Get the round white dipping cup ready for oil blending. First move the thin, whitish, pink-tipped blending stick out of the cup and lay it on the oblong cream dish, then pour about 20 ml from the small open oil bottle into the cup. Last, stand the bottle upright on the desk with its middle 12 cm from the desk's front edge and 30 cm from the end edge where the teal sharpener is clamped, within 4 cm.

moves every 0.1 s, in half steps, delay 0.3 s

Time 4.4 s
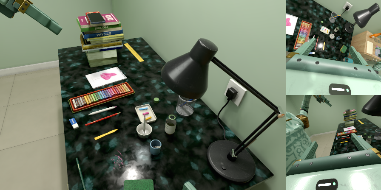C540 R506570272444507583583505555110e498614189 L445541366566573516545479413110e344533355

hold
L502506500
L508516499502504500494
L520532502502508498500
L532552504504510499493
L544572506506514499500
L550586507506516499494
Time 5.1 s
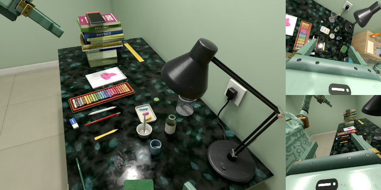C540 R506570272444507583583505555110e498614189 L447543366567573516543479412104e344533356

L553592508506518499500
R498498500 L553594508506518499493
L554594506508518499500
L554594506508518499494
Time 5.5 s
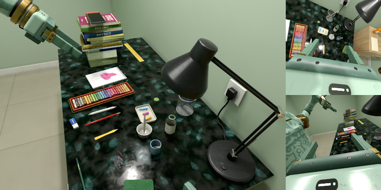C540 R506570272444507583583505555110e498614189 L457560368569572511533482407091e348537361

L553594508508518499500
L553594508508518499493
L553594508509518497500
L554594506507520497490
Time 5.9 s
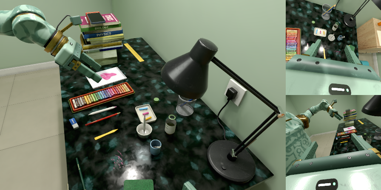C540 R506570272445507583583505555110e498614189 L469580369570571505520487403078e356540369

L550596503508520499500
L549596499510522500492
L545590496509522497500
L537580497509520497497
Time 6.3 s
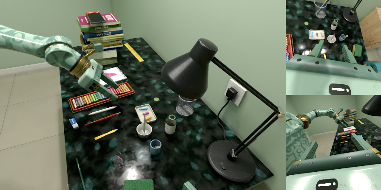C540 R506570272445507583583505555110e498614189 L481600370571570498505492400061e368548377

L527560497508516499500
L517540497506512499500
L509520497
L502508500
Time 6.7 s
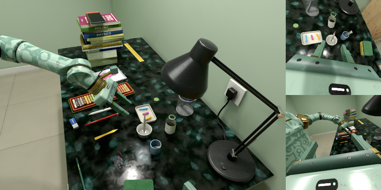C540 R506570272445507583583505555110e498614189 L490618369571570491490498401050e380560381

L500500500
hold
hold
hold
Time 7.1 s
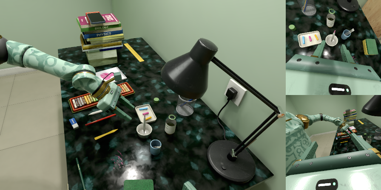C540 R506570272444507583583505555110e498614189 L492622369571569490486500401050e383564382

hold
L500496500
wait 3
L502504500
L508508499500500500495
L519516497
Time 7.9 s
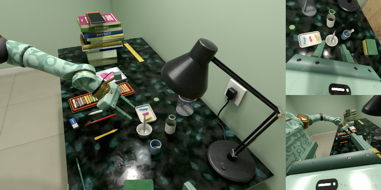C540 R506570272444507583583505555110e498614189 L492622369571569490486500401050e383563382

L527524497500500500493
L535530496
L539534497500500500496e542530502
L537532497
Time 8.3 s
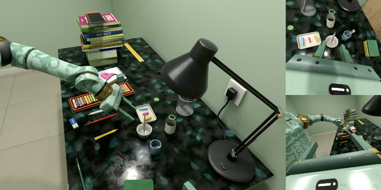C540 R506570272444507583583505555110e498614189 L495625368571569490486500401039e385566382

L531526497
L521518498
L512510500
hold
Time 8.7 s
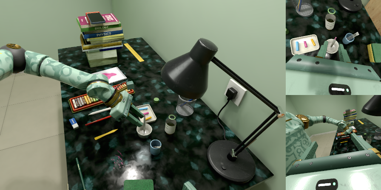C540 R506570272444507583583505555110e498614189 L503632368571569490486500401035e394572382

L500500500
L498498500500500500492
hold
L500498500500500500492
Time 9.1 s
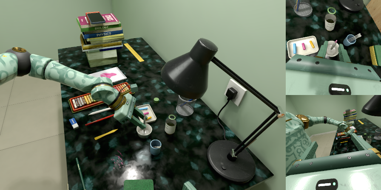C540 R506570272444507583583505555110e498614189 L505634368571569490486500401035e397575382

hold
L500500500500500500492
hold
L498498500500500500496
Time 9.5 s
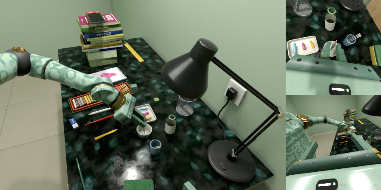C540 R506570272444507583583505555110e498614189 L505634368571569490486500401019e397575382

hold
L500498500500500500497
hold
hold
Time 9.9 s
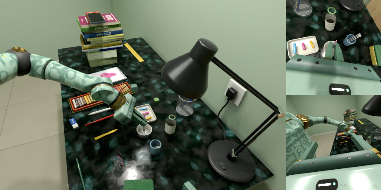C540 R506570272444507583583505555110e498614189 L505634368571569490486500401007e397575382

hold
L498490498
L498480498498498502500
L500466500496496501500
L500454500493494503500
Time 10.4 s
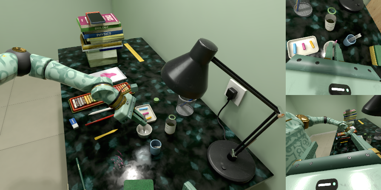C540 R506570272444507583583505555110e498614189 L505634368571569490486500401007e397575382

L500452502489490504500
L499456506485486505500
L498472510481480507500
L499486514478478508500
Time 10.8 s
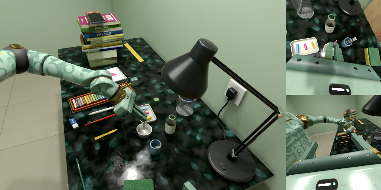C540 R506570272444507583583505555110e498614189 L505626368570570489490496401007e396572382

L499498518476476510500
L498504520476476510500
L499504518474474510500
L499504518474474510500
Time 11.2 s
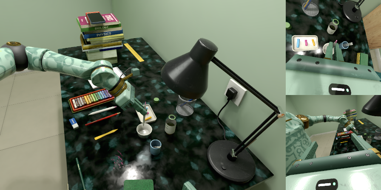C540 R506570272444507583583505555110e498614189 L505621370568573489505481402007e396570383

L497504518476474510500
L497504518476476510500
L499504518474476510500
L499504518474474510500
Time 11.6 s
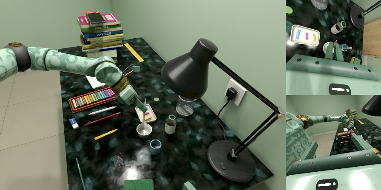C540 R506570272444507583583505555110e498614189 L505622374564576487525464410007e397571383

L499502518476474510500
L499502518476474510500
L499504518474474510500
L497504518474474510500
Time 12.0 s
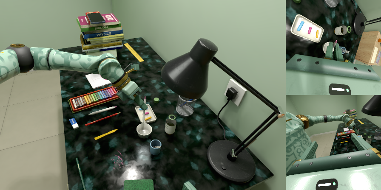C540 R506570272444507583583505555110e498614189 L505623378561578484544450425007e399572382

L496506520474476510500
L498506520476476510500
L499508518476474510500
L499508518474474510500
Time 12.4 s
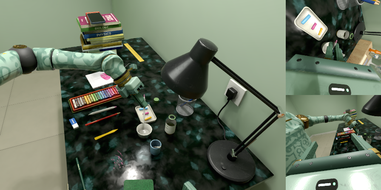C540 R506570272444507583583505555110e498614189 L504624382558579480561442446007e401573382

L499508518474474510500
L498508520474474510500
L498510520474476510500
L499510518474476511500
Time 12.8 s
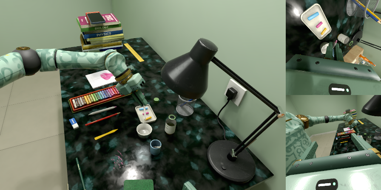C540 R506570272444507583583505555110e498614189 L504626387556579475573439470007e403574382

L501508518476474512500
L501508518476474510500
L498510520476474510500
L498510520474474510500
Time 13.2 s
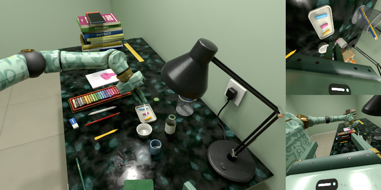C540 R506570272444507583583505555110e498614189 L505628391555578470581442497007e407576381

L498508520474474510500
L499510518476476510500
L499512514476476510500
L500514512476474510500
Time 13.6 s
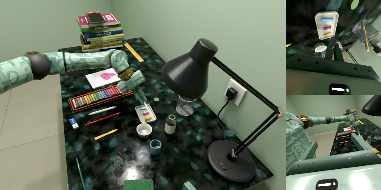C540 R506570272444507583583505555110e498614189 L505631395555576466584450524007e411578380

L499516508474474510500
L499518504476476510500
L500520500478478508500
L500518500482480507500
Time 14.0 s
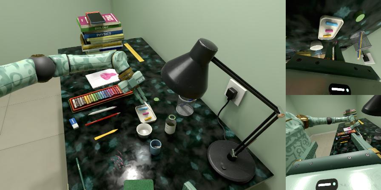C540 R506570272444507583583505555110e498614189 L505633398556574462580464547007e415579379

L500514498487486506500
L498506500491492503500
L498502500
hold
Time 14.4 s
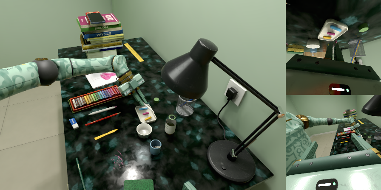C540 R506570272444507583583505555110e498614189 L505638399557571459573477564007e417582378

hold
L500502500
L500508500
L500518498500498500500
L500526498
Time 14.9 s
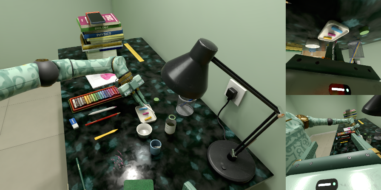C540 R506570272444507583583505555110e498614189 L505638399558570459572479566007e418583377

L500528498
L500526500
L500520500500498500500
L500512500
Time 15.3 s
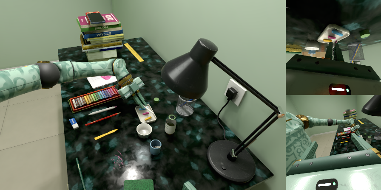C540 R506570272444507583583505555110e498614189 L505642398558570459571479567007e419584377

L500506500
hold
hold
hold
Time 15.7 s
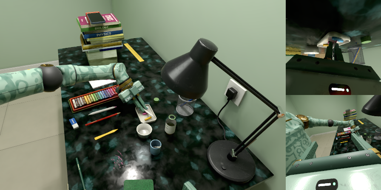C540 R506570272444507583583505555110e498614189 L505647399559570460571480567007e421586375

L498498500502500500510
hold
hold
hold
hold
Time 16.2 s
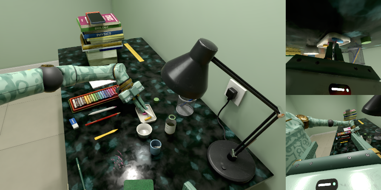C540 R506570272444507583583505555110e498614189 L505647399559570460571479567012e421586375

hold
L498490500
L498482502
L493470503502502500500
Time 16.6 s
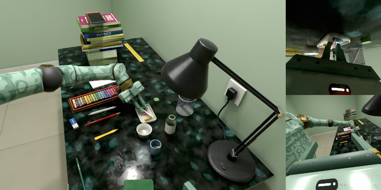C540 R506570272444507583583505555110e498614189 L505647399559571460571479567017e421586375

L491458503504506499503
L494454501511510496500
L496458497515512495500
L499468492519516495500
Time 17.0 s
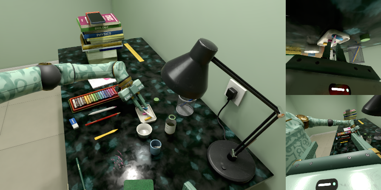C540 R506570272444507583583505555110e498614189 L505644399558571460571479567017e419585376

L504476487523522494506
L509482483526524490500
L509486483528524491504
L507486481530524491500
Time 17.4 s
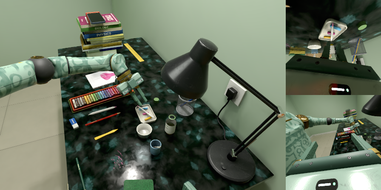C540 R506570272444507583583505555110e498614189 L504635398557573463576470557020e413580379

L509486481530526491503
L509486481528526493500
L509486481528524493504
L509486481528524491500
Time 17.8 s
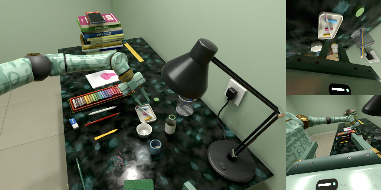C540 R506570272444507583583505555110e498614189 L506632395556577469582455535030e411578380

L509484483528524491504
L509484481528524491500
L509484481530526491503
L509486481530526493500
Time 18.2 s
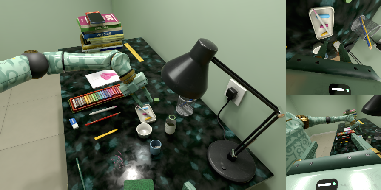C540 R506570272444507583583505555110e498614189 L508629391556579475583445509037e409577381

L509486481528524493504
L511488482528524491500
L511490482528524491503
L512494480528524491500
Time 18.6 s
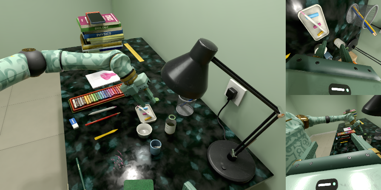C540 R506570272444507583583505555110e498614189 L510626387557580482578441480044e408575381

L512496480528524493504
L512496480528524493500e502492500
L512494480528524491503
L510496479530526491500
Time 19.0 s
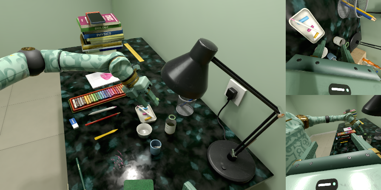C540 R506570272444507583583505555110e498614189 L512624383560579489568442455051e407574382

L510498477530526491504
L512496478528524491500
L512494480528524493503
L512494480528524493500
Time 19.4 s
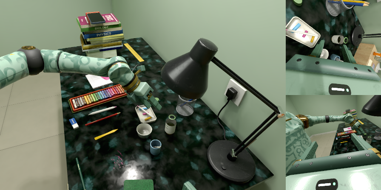C540 R506570272444507583583505555110e497614189 L515624379563577495554451432058e408573382

L512494478528524491504
L512498480528524491500
L511500482528524491500
L511506486530524491500
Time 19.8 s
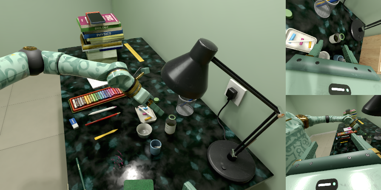C540 R506570272444507583583505555110e498614189 L517623374567574499537465414065e409574381

L512510490528524493500
L509516494523522494500
L507518497521518494500
L504514499515514495500
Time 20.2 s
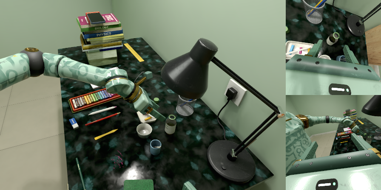C540 R506570272444507583583505555110e498614189 L520623370573569502519483403069e409575381

L504506501509508496500
L502502500504504499500
hold
hold
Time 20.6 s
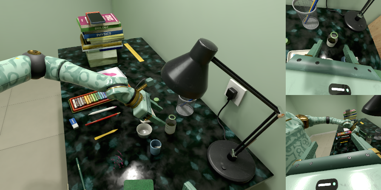C540 R506570272444507583583505555110e498614189 L522627369576565502505498400069e410577381

L502502500
L508508501500500500497
L518516501
L528524501500498500497
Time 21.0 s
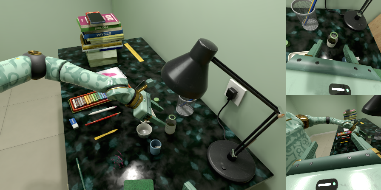C540 R506570272444507583583505555110e498614189 L522627369576565502503500400069e410577380

L536530502
L540534503
L538532503502500498500
L530526503502500498497
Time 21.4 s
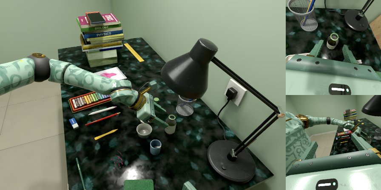C540 R506570272444507583583505555110e498614189 L526631370576565502503500400063e414579379

L520518502e524504492
L512512500e517500497
Le509502497
hold
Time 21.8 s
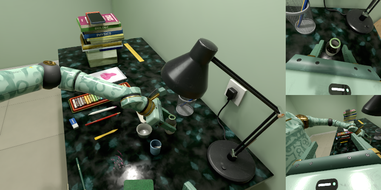C540 R506570272444507583583505555110e498614189 L534638371577564503503500400060e422584375

hold
L500498500500500500492
hold
L500498500500500500492
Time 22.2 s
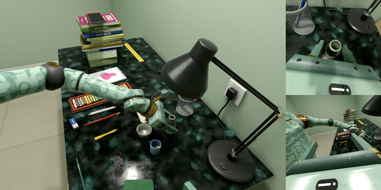C540 R506570272444507583583505555110e498614189 L536639371577564503503500400060e424584375

hold
L498498500500500500492
hold
hold
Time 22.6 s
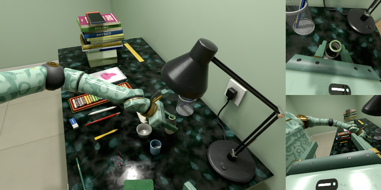C540 R506570272444507583583505555110e498614189 L536639371576564503503500400044e424584375

hold
L500490500498500500492
L500480500496500501500
L498462498493500503500
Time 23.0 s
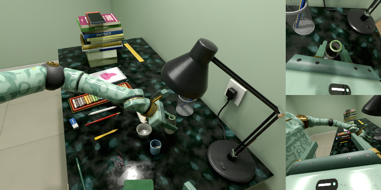C540 R506570272444507583583505555110e498614189 L536639371576564503503500400041e424584375

L499448496491500504500
L495440495484498507500
L489442494480498509500
L478456486476498510500
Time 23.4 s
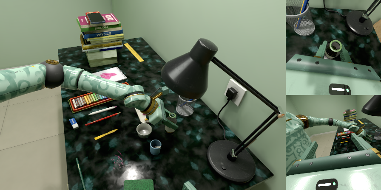C540 R506570272444507583583505555110e498614189 L536635371576565501504497400041e424582376

L469474480474498511500
L462490477469498515500
L456498474467498516500
L452502471465500516500
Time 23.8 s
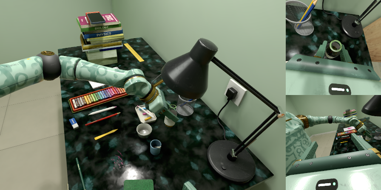C540 R506570272444507583583505555110e498614189 L533624369571570493506484401041e422575378

L452502473465498516500
L452504473465498516500
L454502473465498516500
L454506471465498516500
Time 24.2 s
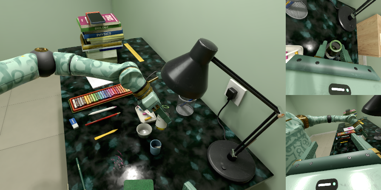C540 R506570272444507583583505555110e498614189 L524623364563574476510462408041e418574380

L456508474467498516500
L460516474467498516500
L463522477465498516500
L467528480465498516500
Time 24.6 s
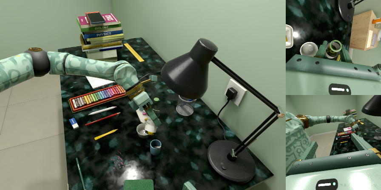C540 R506570272444507583583505555110e498614189 L514624358555572458517441421041e412575381

L469534482467498514500
L473532483471498513500
L478526486476498512500
L485518491482500509500
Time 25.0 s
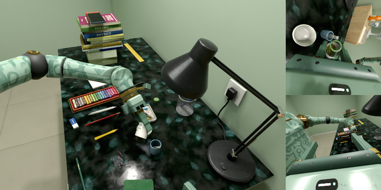C540 R506570272444507583583505555110e498614189 L507628353547566441527426439041e410578380

L491512494489500506500
L494504497
hold
L498498500500500500500
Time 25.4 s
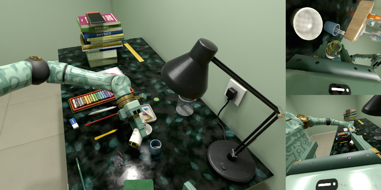C540 R506570272444507583583505555110e498614189 L502634350542557430534418454041e410582379

hold
L500500500
hold
L500498498498500500500
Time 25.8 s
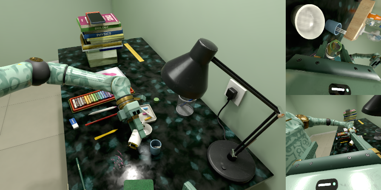C540 R506570272444507583583505555110e498614189 L501635350542556429535418455041e410582379

L498498498491500503500
L497498495484500507500
L497498493478500510500
L497498495474500510500
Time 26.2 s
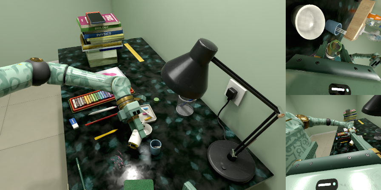C540 R506570272444507583583505555110e498614189 L501635350542556428535417456041e410583379

L499494496474500510500
L498492498478500508500
L498492498485500505500
L498492500491500504500
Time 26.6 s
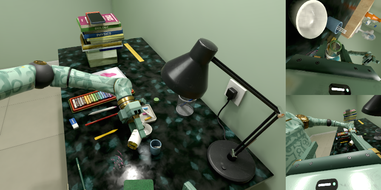C540 R506570272444507583583505555110e498614189 L501635349538547421541414469041e413585377

L500494500493500503500
L500496500495500503500
L500496498496500501500
L500496500496500501500
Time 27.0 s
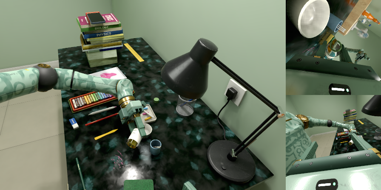C540 R506570272444507583583505555110e498614189 L501634349536539415545413479041e416587376

L498498500
L498498500
hold
hold
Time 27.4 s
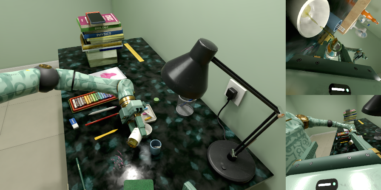C540 R506570272444507583583505555110e498614189 L501633349535536414546413482041e417587376

hold
hold
hold
hold
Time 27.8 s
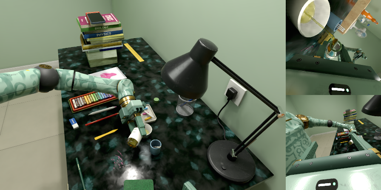C540 R506570272444507583583505555110e498614189 L501633349535536414547413483041e417587376

hold
hold
L500496500
hold
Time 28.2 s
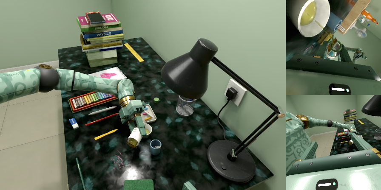C540 R506570272444507583583505555110e498614189 L501633349535536414547413483041e417587376

L498498498
hold
hold
hold
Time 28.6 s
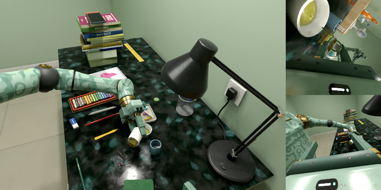C540 R506570272444507583583505555110e498614189 L501633349535536414547413483041e417587376

hold
hold
L500498500
hold
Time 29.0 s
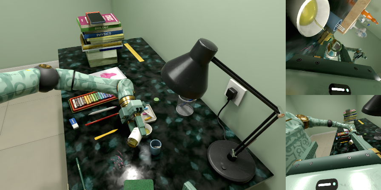C540 R506570272444507583583505555110e498614189 L501633349535536414547413483041e417587376

hold
hold
hold
L498500500
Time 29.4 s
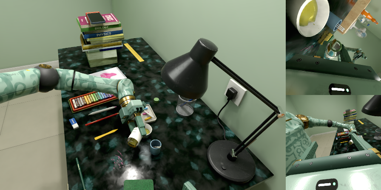C540 R506570272444507583583505555110e498614189 L501633349535536414547413483041e417587376

L498504500507500497500
L500508500516500493500
L500508502524500490500
L500506502528500489500
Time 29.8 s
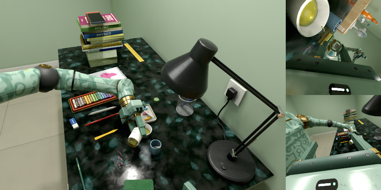C540 R506570272444507583583505555110e498614189 L501633349535536414547413483041e417587376

L500504502528500489500
L500502502526500489500
L500500502520500491500
L500500502511500496500
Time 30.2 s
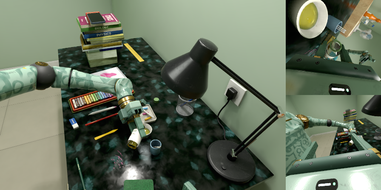C540 R506570272444507583583505555110e498614189 L501635349538547420541414469041e413585377

L500498500504500499500
hold
hold
hold
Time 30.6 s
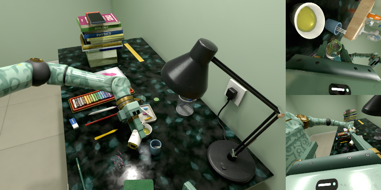C540 R506570272444507583583505555110e498614189 L501635350541556428535417456041e410583379

hold
hold
L498496500503502496500
L496492499505506493500
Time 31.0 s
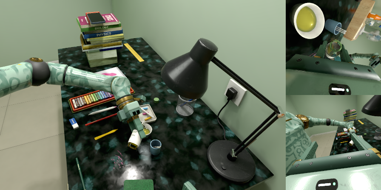C540 R506570272444507583583505555110e498614189 L501635350541556428535418456041e410583379

L492484499510510490500
L490478498513514484500
L490472498516518479500
L489468496518520477500
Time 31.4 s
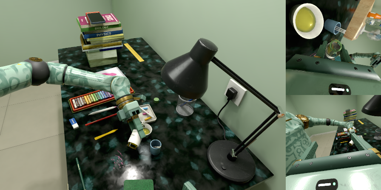C540 R506570272444507583583505555110e498614189 L501634350542556429532418454041e409582379

L487466496521520475500
L484468497521522475500
L480474496521522475500
L475480493521520475500
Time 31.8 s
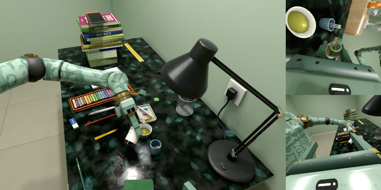C540 R506570272444507583583505555110e498614189 L499629349541559431514421441041e406579380

L467486490519520475500
L463490489519522475500
L459494489521522475500
L459494489521522475500
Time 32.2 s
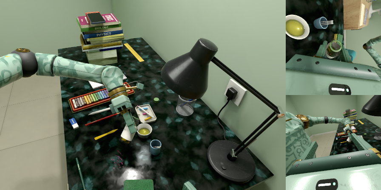C540 R506570272444507583583505555110e498614189 L495624349542562434490431429041e400575382

L459494489521522475500
L459494489521522475500
L457494488521520475500
L457494488518520477500
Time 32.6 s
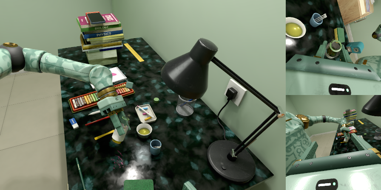C540 R506570272444507583583505555110e498614189 L486622346544563437466447423041e391571382

L459496489518522477500
L461500489520522477500
L461512489518518479500
L465526492516516480500
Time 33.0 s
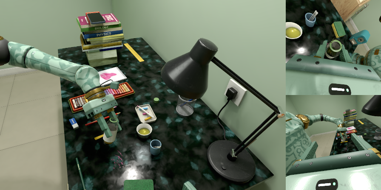C540 R506570272444507583583505555110e498614189 L477621344547564440446467423041e383564382

L471542493513514484500
L475554493510512488500
L479556494510508490500
L483552495508506491500
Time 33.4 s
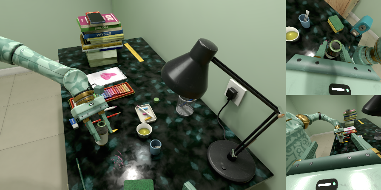C540 R506570272444507583583505555110e498614189 L470624342549565442431487428041e377558380

L489540496505504495500
L494530499
L496518499
L498508498500502500500
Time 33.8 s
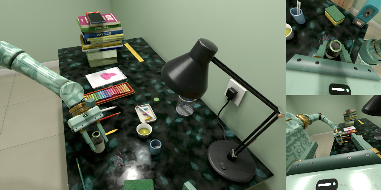C540 R506570272444507583583505555110e498614189 L465636341551564443426498433041e377560380

L498508500
hold
hold
hold
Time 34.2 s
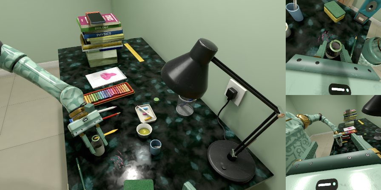C540 R505570272444507583583505555110e498614189 L465639341551564443425500433041e378562381

L500500500
hold
hold
hold
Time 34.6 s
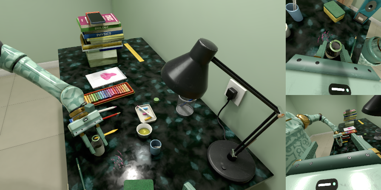C540 R506570272444507583583505555110e498614189 L465639341551564443425500434041e378562381

hold
hold
hold
hold
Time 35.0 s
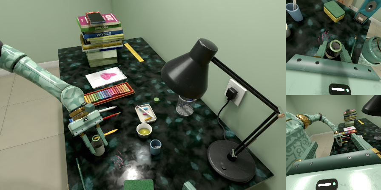C540 R506570272444507583583505555110e498614189 L465639341551564442425500434041e378562381

L500498500500500500531
hold
hold
hold
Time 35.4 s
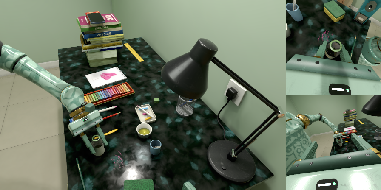C540 R506570272444507583583505555110e498614189 L465639341551564442425500434041e378562381

L498500500
L495498503
L491490506
L483474513
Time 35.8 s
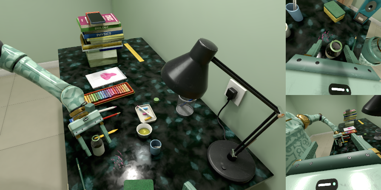C540 R506570272444507583583505555110e498614189 L465639341551564442425500434072e378562381

L478458522
L475440528
L475426528
L477416526
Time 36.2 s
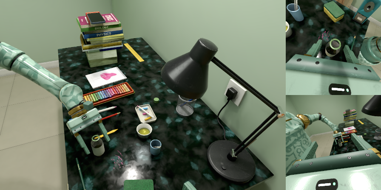C540 R506570272444507583583505555110e498614189 L463637343551564442425500434072e376559380

L480412523
L483416517
L487428514
L492446509
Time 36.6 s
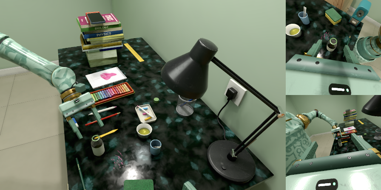C540 R506570272444507583583505555110e498614189 L457622349551564443425500434072e369546377

L495468505
L498486502
L500496502500498500500
hold
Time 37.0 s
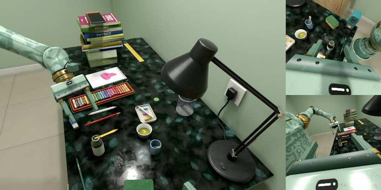C540 R506570272444507583583505555110e498614189 L455607352550565443425500434072e364537373

hold
hold
hold
hold
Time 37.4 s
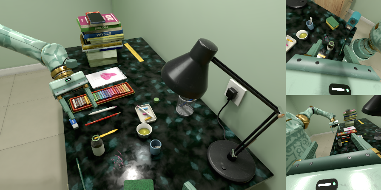C540 R506570272444507583583505555110e498614189 L454605352551564443425500433072e363536372

hold
L501512496
L503528492
L508550489
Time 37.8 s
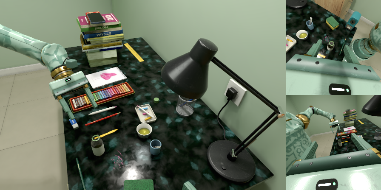C540 R506570272444507583583505555110e498614189 L454605352551564443425500433072e363536372

L513568486500500498497
L516582480
L521586475500500500496
L521578471
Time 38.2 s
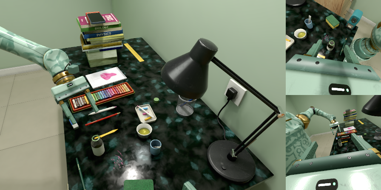C540 R506570272444507583583505555110e498614189 L455611351551564443425500433072e365539374

L523566472502500500497
L523554474
L518542477
L513528484
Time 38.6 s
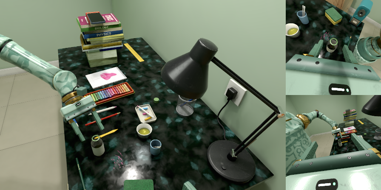C540 R506570272445507583583505555110e498614189 L460629346551564442425500434065e372552379

L508518491
L503508496
hold
hold
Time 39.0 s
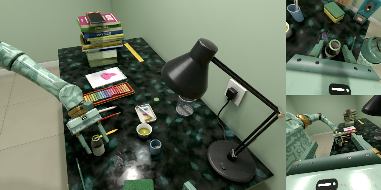C540 R506570272444507583583505555110e498614189 L464638341551564443425500434062e377561380

L500498498500500500492
hold
L500498500500500500492
hold
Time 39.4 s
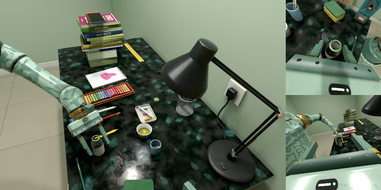C540 R506570272444507583583505555110e498614189 L464640341551564443425500433062e378562380

L498500500500500500492
hold
L498500500500500500492
hold
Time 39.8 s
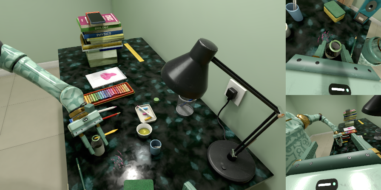C540 R506570272444507583583505555110e498614189 L465639341551564443425500433045e378562380

hold
hold
L500492500
L502482500500500502500
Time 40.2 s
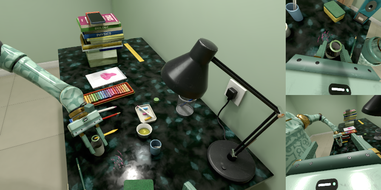C540 R506570272444507583583505555110e498614189 L464639341551564443425500433041e378562380

L508462501495496503500
L514446502493492507500
L521436506489490514500
L529438507485486518500
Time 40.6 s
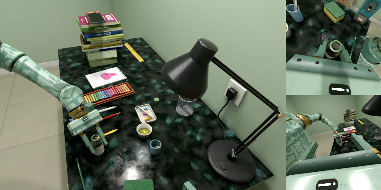C540 R506570272444507583583505555110e498614189 L465638341551565443425500433041e377561380

L535450508482482521500
L539468509480480523500
L541486509480480523500
L541498509480480523500
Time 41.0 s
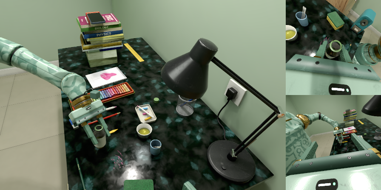C540 R506570272444507583583505555110e498614189 L469626342549565442431487428041e377558380

L539502509482480523500
L539502509482480523500
L539502511482480523500
L539504511482480523500
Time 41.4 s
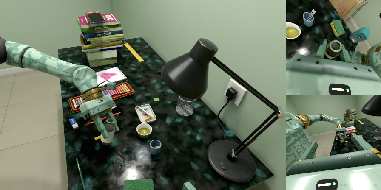C540 R506570272444507583583505555110e498614189 L477622344546564439447465423041e383565382

L539504509482480523500
L539504509480480523500e543520500
L539504509480480523500
L535506508482480523500
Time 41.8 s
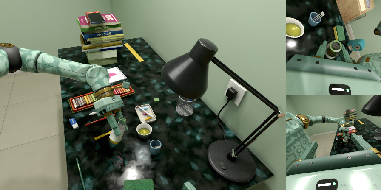C540 R506570272445507583583505555110e498614189 L486622346544564436466446423041e391572382

L527512507482478523500
L521518506482478521500
L517524505482480523500
L514528502482482523500
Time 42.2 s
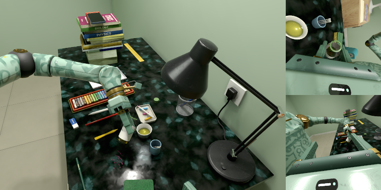C540 R506570272445507583583505555110e498614189 L494624348542562433488431429041e400577381

L510528500482480523500
L508528501482480523500
L508524501482482519500
L508520501485486516500
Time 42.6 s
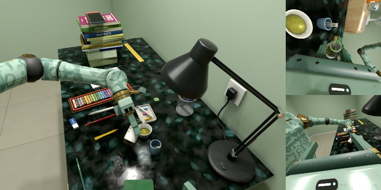C540 R506570272445507583583505555110e498614189 L499629349541559431511421439041e405580380

L504514501492490513500
L502508500495494507500
hold
L500500500
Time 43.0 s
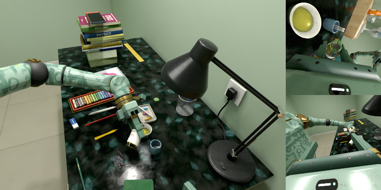C540 R506570272444507583583505555110e498614189 L501634349542556429531417453041e409584378

hold
hold
hold
hold
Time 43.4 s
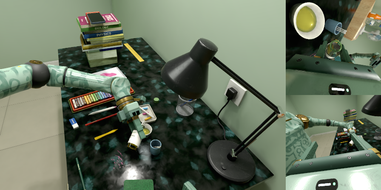C540 R506570272444507583583505555110e498614189 L501636350542556428535417455041e409585378

hold
hold
L498498498
hold
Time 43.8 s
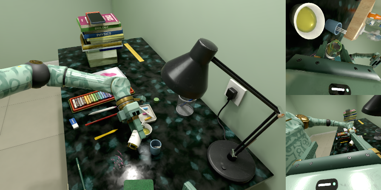C540 R506570272444507583583505555110e498614189 L501635350542556428534417455041e409585378

hold
L500498500
L500498500495498503500
L498498498484498507500
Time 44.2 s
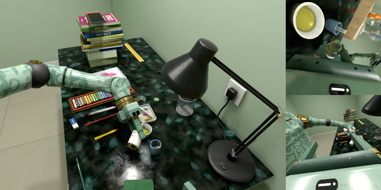C540 R506570272444507583583505555110e498614189 L501635349542556428534417455041e409585378

L498496498476500510500
L498496498472500511500
L499494496472500511500
L498488498474500511500
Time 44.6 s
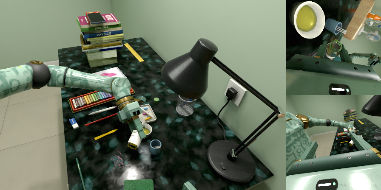C540 R506570272444507583583505555110e498614189 L501635349541554426537416460041e410585378

L500486500478500510500
L500490498484500507500
L498494498491500504500
L498496500494500501500
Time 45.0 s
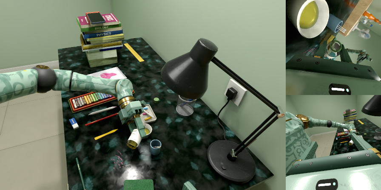C540 R506570272444507583583505555110e498614189 L501634349536541416545413477041e415588376

hold
hold
L500498498500500502500
hold
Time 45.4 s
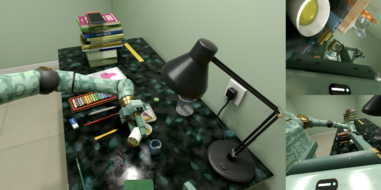C540 R506570272444507583583505555110e498614189 L501632349535534413548413485041e417589375

L498500500504500499500
L498506500513500494500
L498510500520500491500
L500512500522500492500
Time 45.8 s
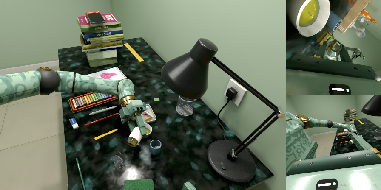C540 R506570272444507583583505555110e498614189 L501632349535534413548414486041e417589375

L500508502522500492500
L500504502522500490500
L500500502522500490500
L500498502522500492500
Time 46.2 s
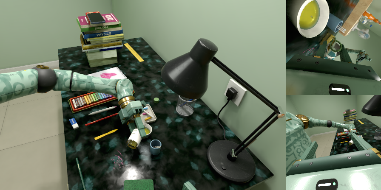C540 R506570272444507583583505555110e498614189 L501634349537543417544414475041e414588376

L501498504518500493500
L500498502511500494500
L500500500507500497500
hold
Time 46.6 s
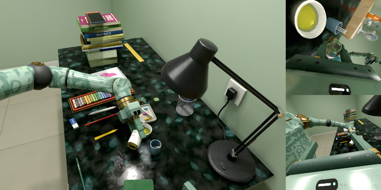C540 R506570272444507583583505555110e498614189 L501635349540553425538416461041e410585378

L500498500
hold
hold
hold
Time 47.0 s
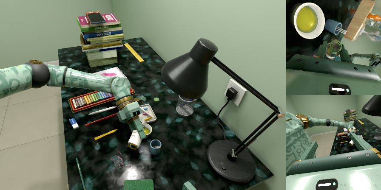C540 R506570272444507583583505555110e498614189 L501635350542556429536418456041e409585378

hold
L498496498503502496500
L496492497505506493500
L492484499510510488500
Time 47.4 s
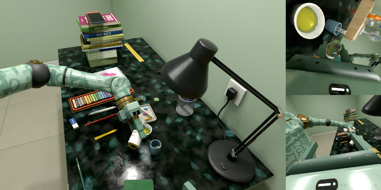C540 R506570272444507583583505555110e498614189 L501635350542556429536418456041e409584378

L490476498513514484500
L488472498518518481500
L489468496518520477500
L488468498521522475500
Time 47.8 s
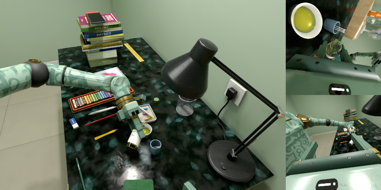C540 R506570272444507583583505555110e498614189 L501634349542557429530418451041e408584379

L486470498521522475500
L481472494521522475500
L475478493519522475500
L467486492519520475500
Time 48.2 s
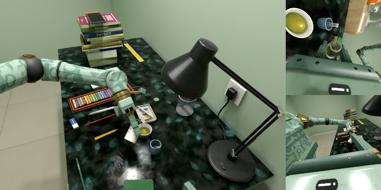C540 R506570272444507583583505555110e498614189 L498628349541560432508423437041e405580380

L461490489521520475500
L459492489521522475500
L459492489521522475500
L459494489521522475500
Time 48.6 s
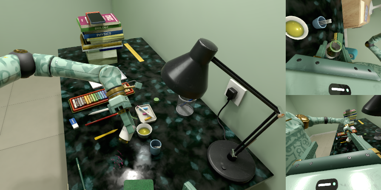C540 R506570272444507583583505555110e498614189 L493623348543562434484434427041e398576381

L457494488521522475500
L459494491519520475500
L459494491519520475500
L459496489521522475500
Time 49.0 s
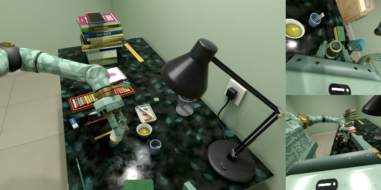C540 R506570272444507583583505555110e498614189 L484622346545564438460452422041e389570382

L459500489520520477500
L463510489518518479500
L465524492516516480500
L469542492513514484500
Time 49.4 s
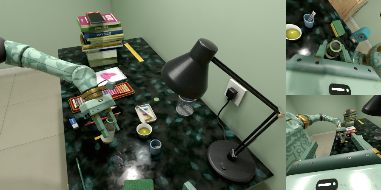C540 R506570272444507583583505555110e498614189 L476621344548564440441473424041e381562381

L475554493510512488500
L479556494510510492500
L483552495507508493500
L489542496505504495500
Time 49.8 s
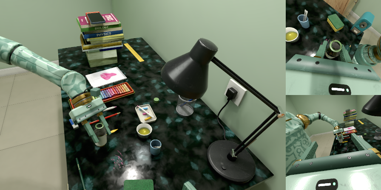C540 R506570272444507583583505555110e498614189 L468626342550564442430492429041e376558380

L494530499
L498518500
L498508500
hold
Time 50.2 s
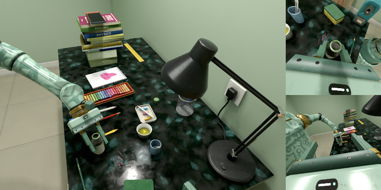C540 R506570272444507583583505555110e498614189 L465637341551564443425499433041e377561380

hold
hold
L500500500
hold
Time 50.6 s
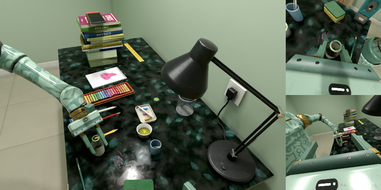C540 R506570272444507583583505555110e498614189 L465639341551564443426500433041e378562380

hold
hold
hold
hold
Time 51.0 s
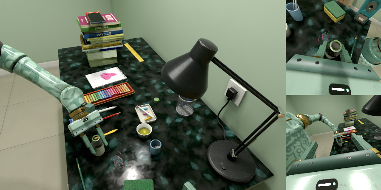C540 R506570272444507583583505555110e498614189 L465639341551564443426500433041e378563380

hold
hold
L500500500500500500531
hold
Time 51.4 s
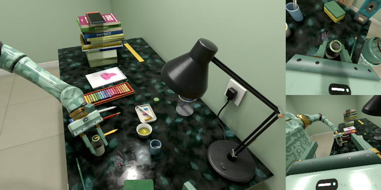C540 R506570272444507583583505555110e498614189 L465639341551564443426500433041e378563380

hold
hold
L498496500
L495492503
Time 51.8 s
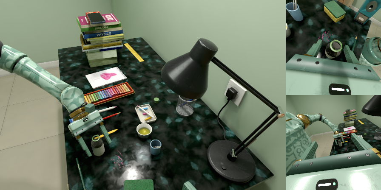C540 R506570272444507583583505555110e498614189 L465640341551564443426500433072e378563380

L490486508
L485472516
L480456523
L475440526
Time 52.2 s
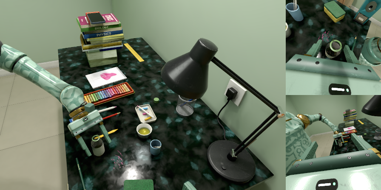C540 R506570272444507583583505555110e498614189 L464639341551564443426500433072e377562380

L473428528
L475418526
L480412523
L483416517
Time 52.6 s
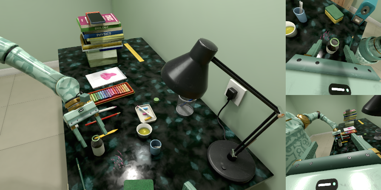C540 R506570272444507583583505555110e498614189 L460630346551564443426500433072e373552379

L488426512
L492448509
L495470505
L498486502
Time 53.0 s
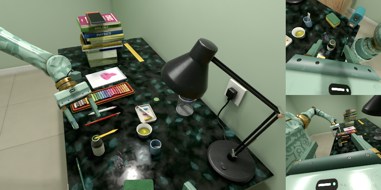C540 R506570272444507583583505555110e498614189 L456612351551565443426500433072e367538374

hold
L500498500
hold
hold
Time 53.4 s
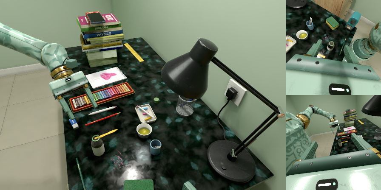C540 R506570272444507583583505555110e498614189 L454605352551565443425500433072e364534372

hold
hold
hold
hold
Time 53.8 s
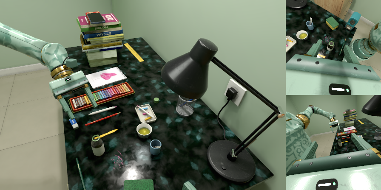C540 R506570272444507583583505555110e498614189 L455605352551564443425500433072e364534372

hold
hold
hold
hold
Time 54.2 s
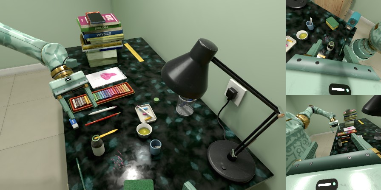C540 R506570272444507583583505555110e498614189 L455605352551564443425500433072e364534372

hold
hold
hold
hold
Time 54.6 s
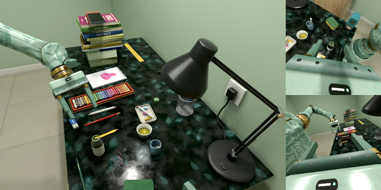C540 R506570272444507583583505555110e498614189 L455605352551564443425500433072e364534372

hold
hold
hold
hold
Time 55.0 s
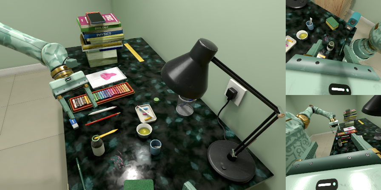C540 R506570272444507583583505555110e498614189 L455605352551564443425500433072e364534372

done
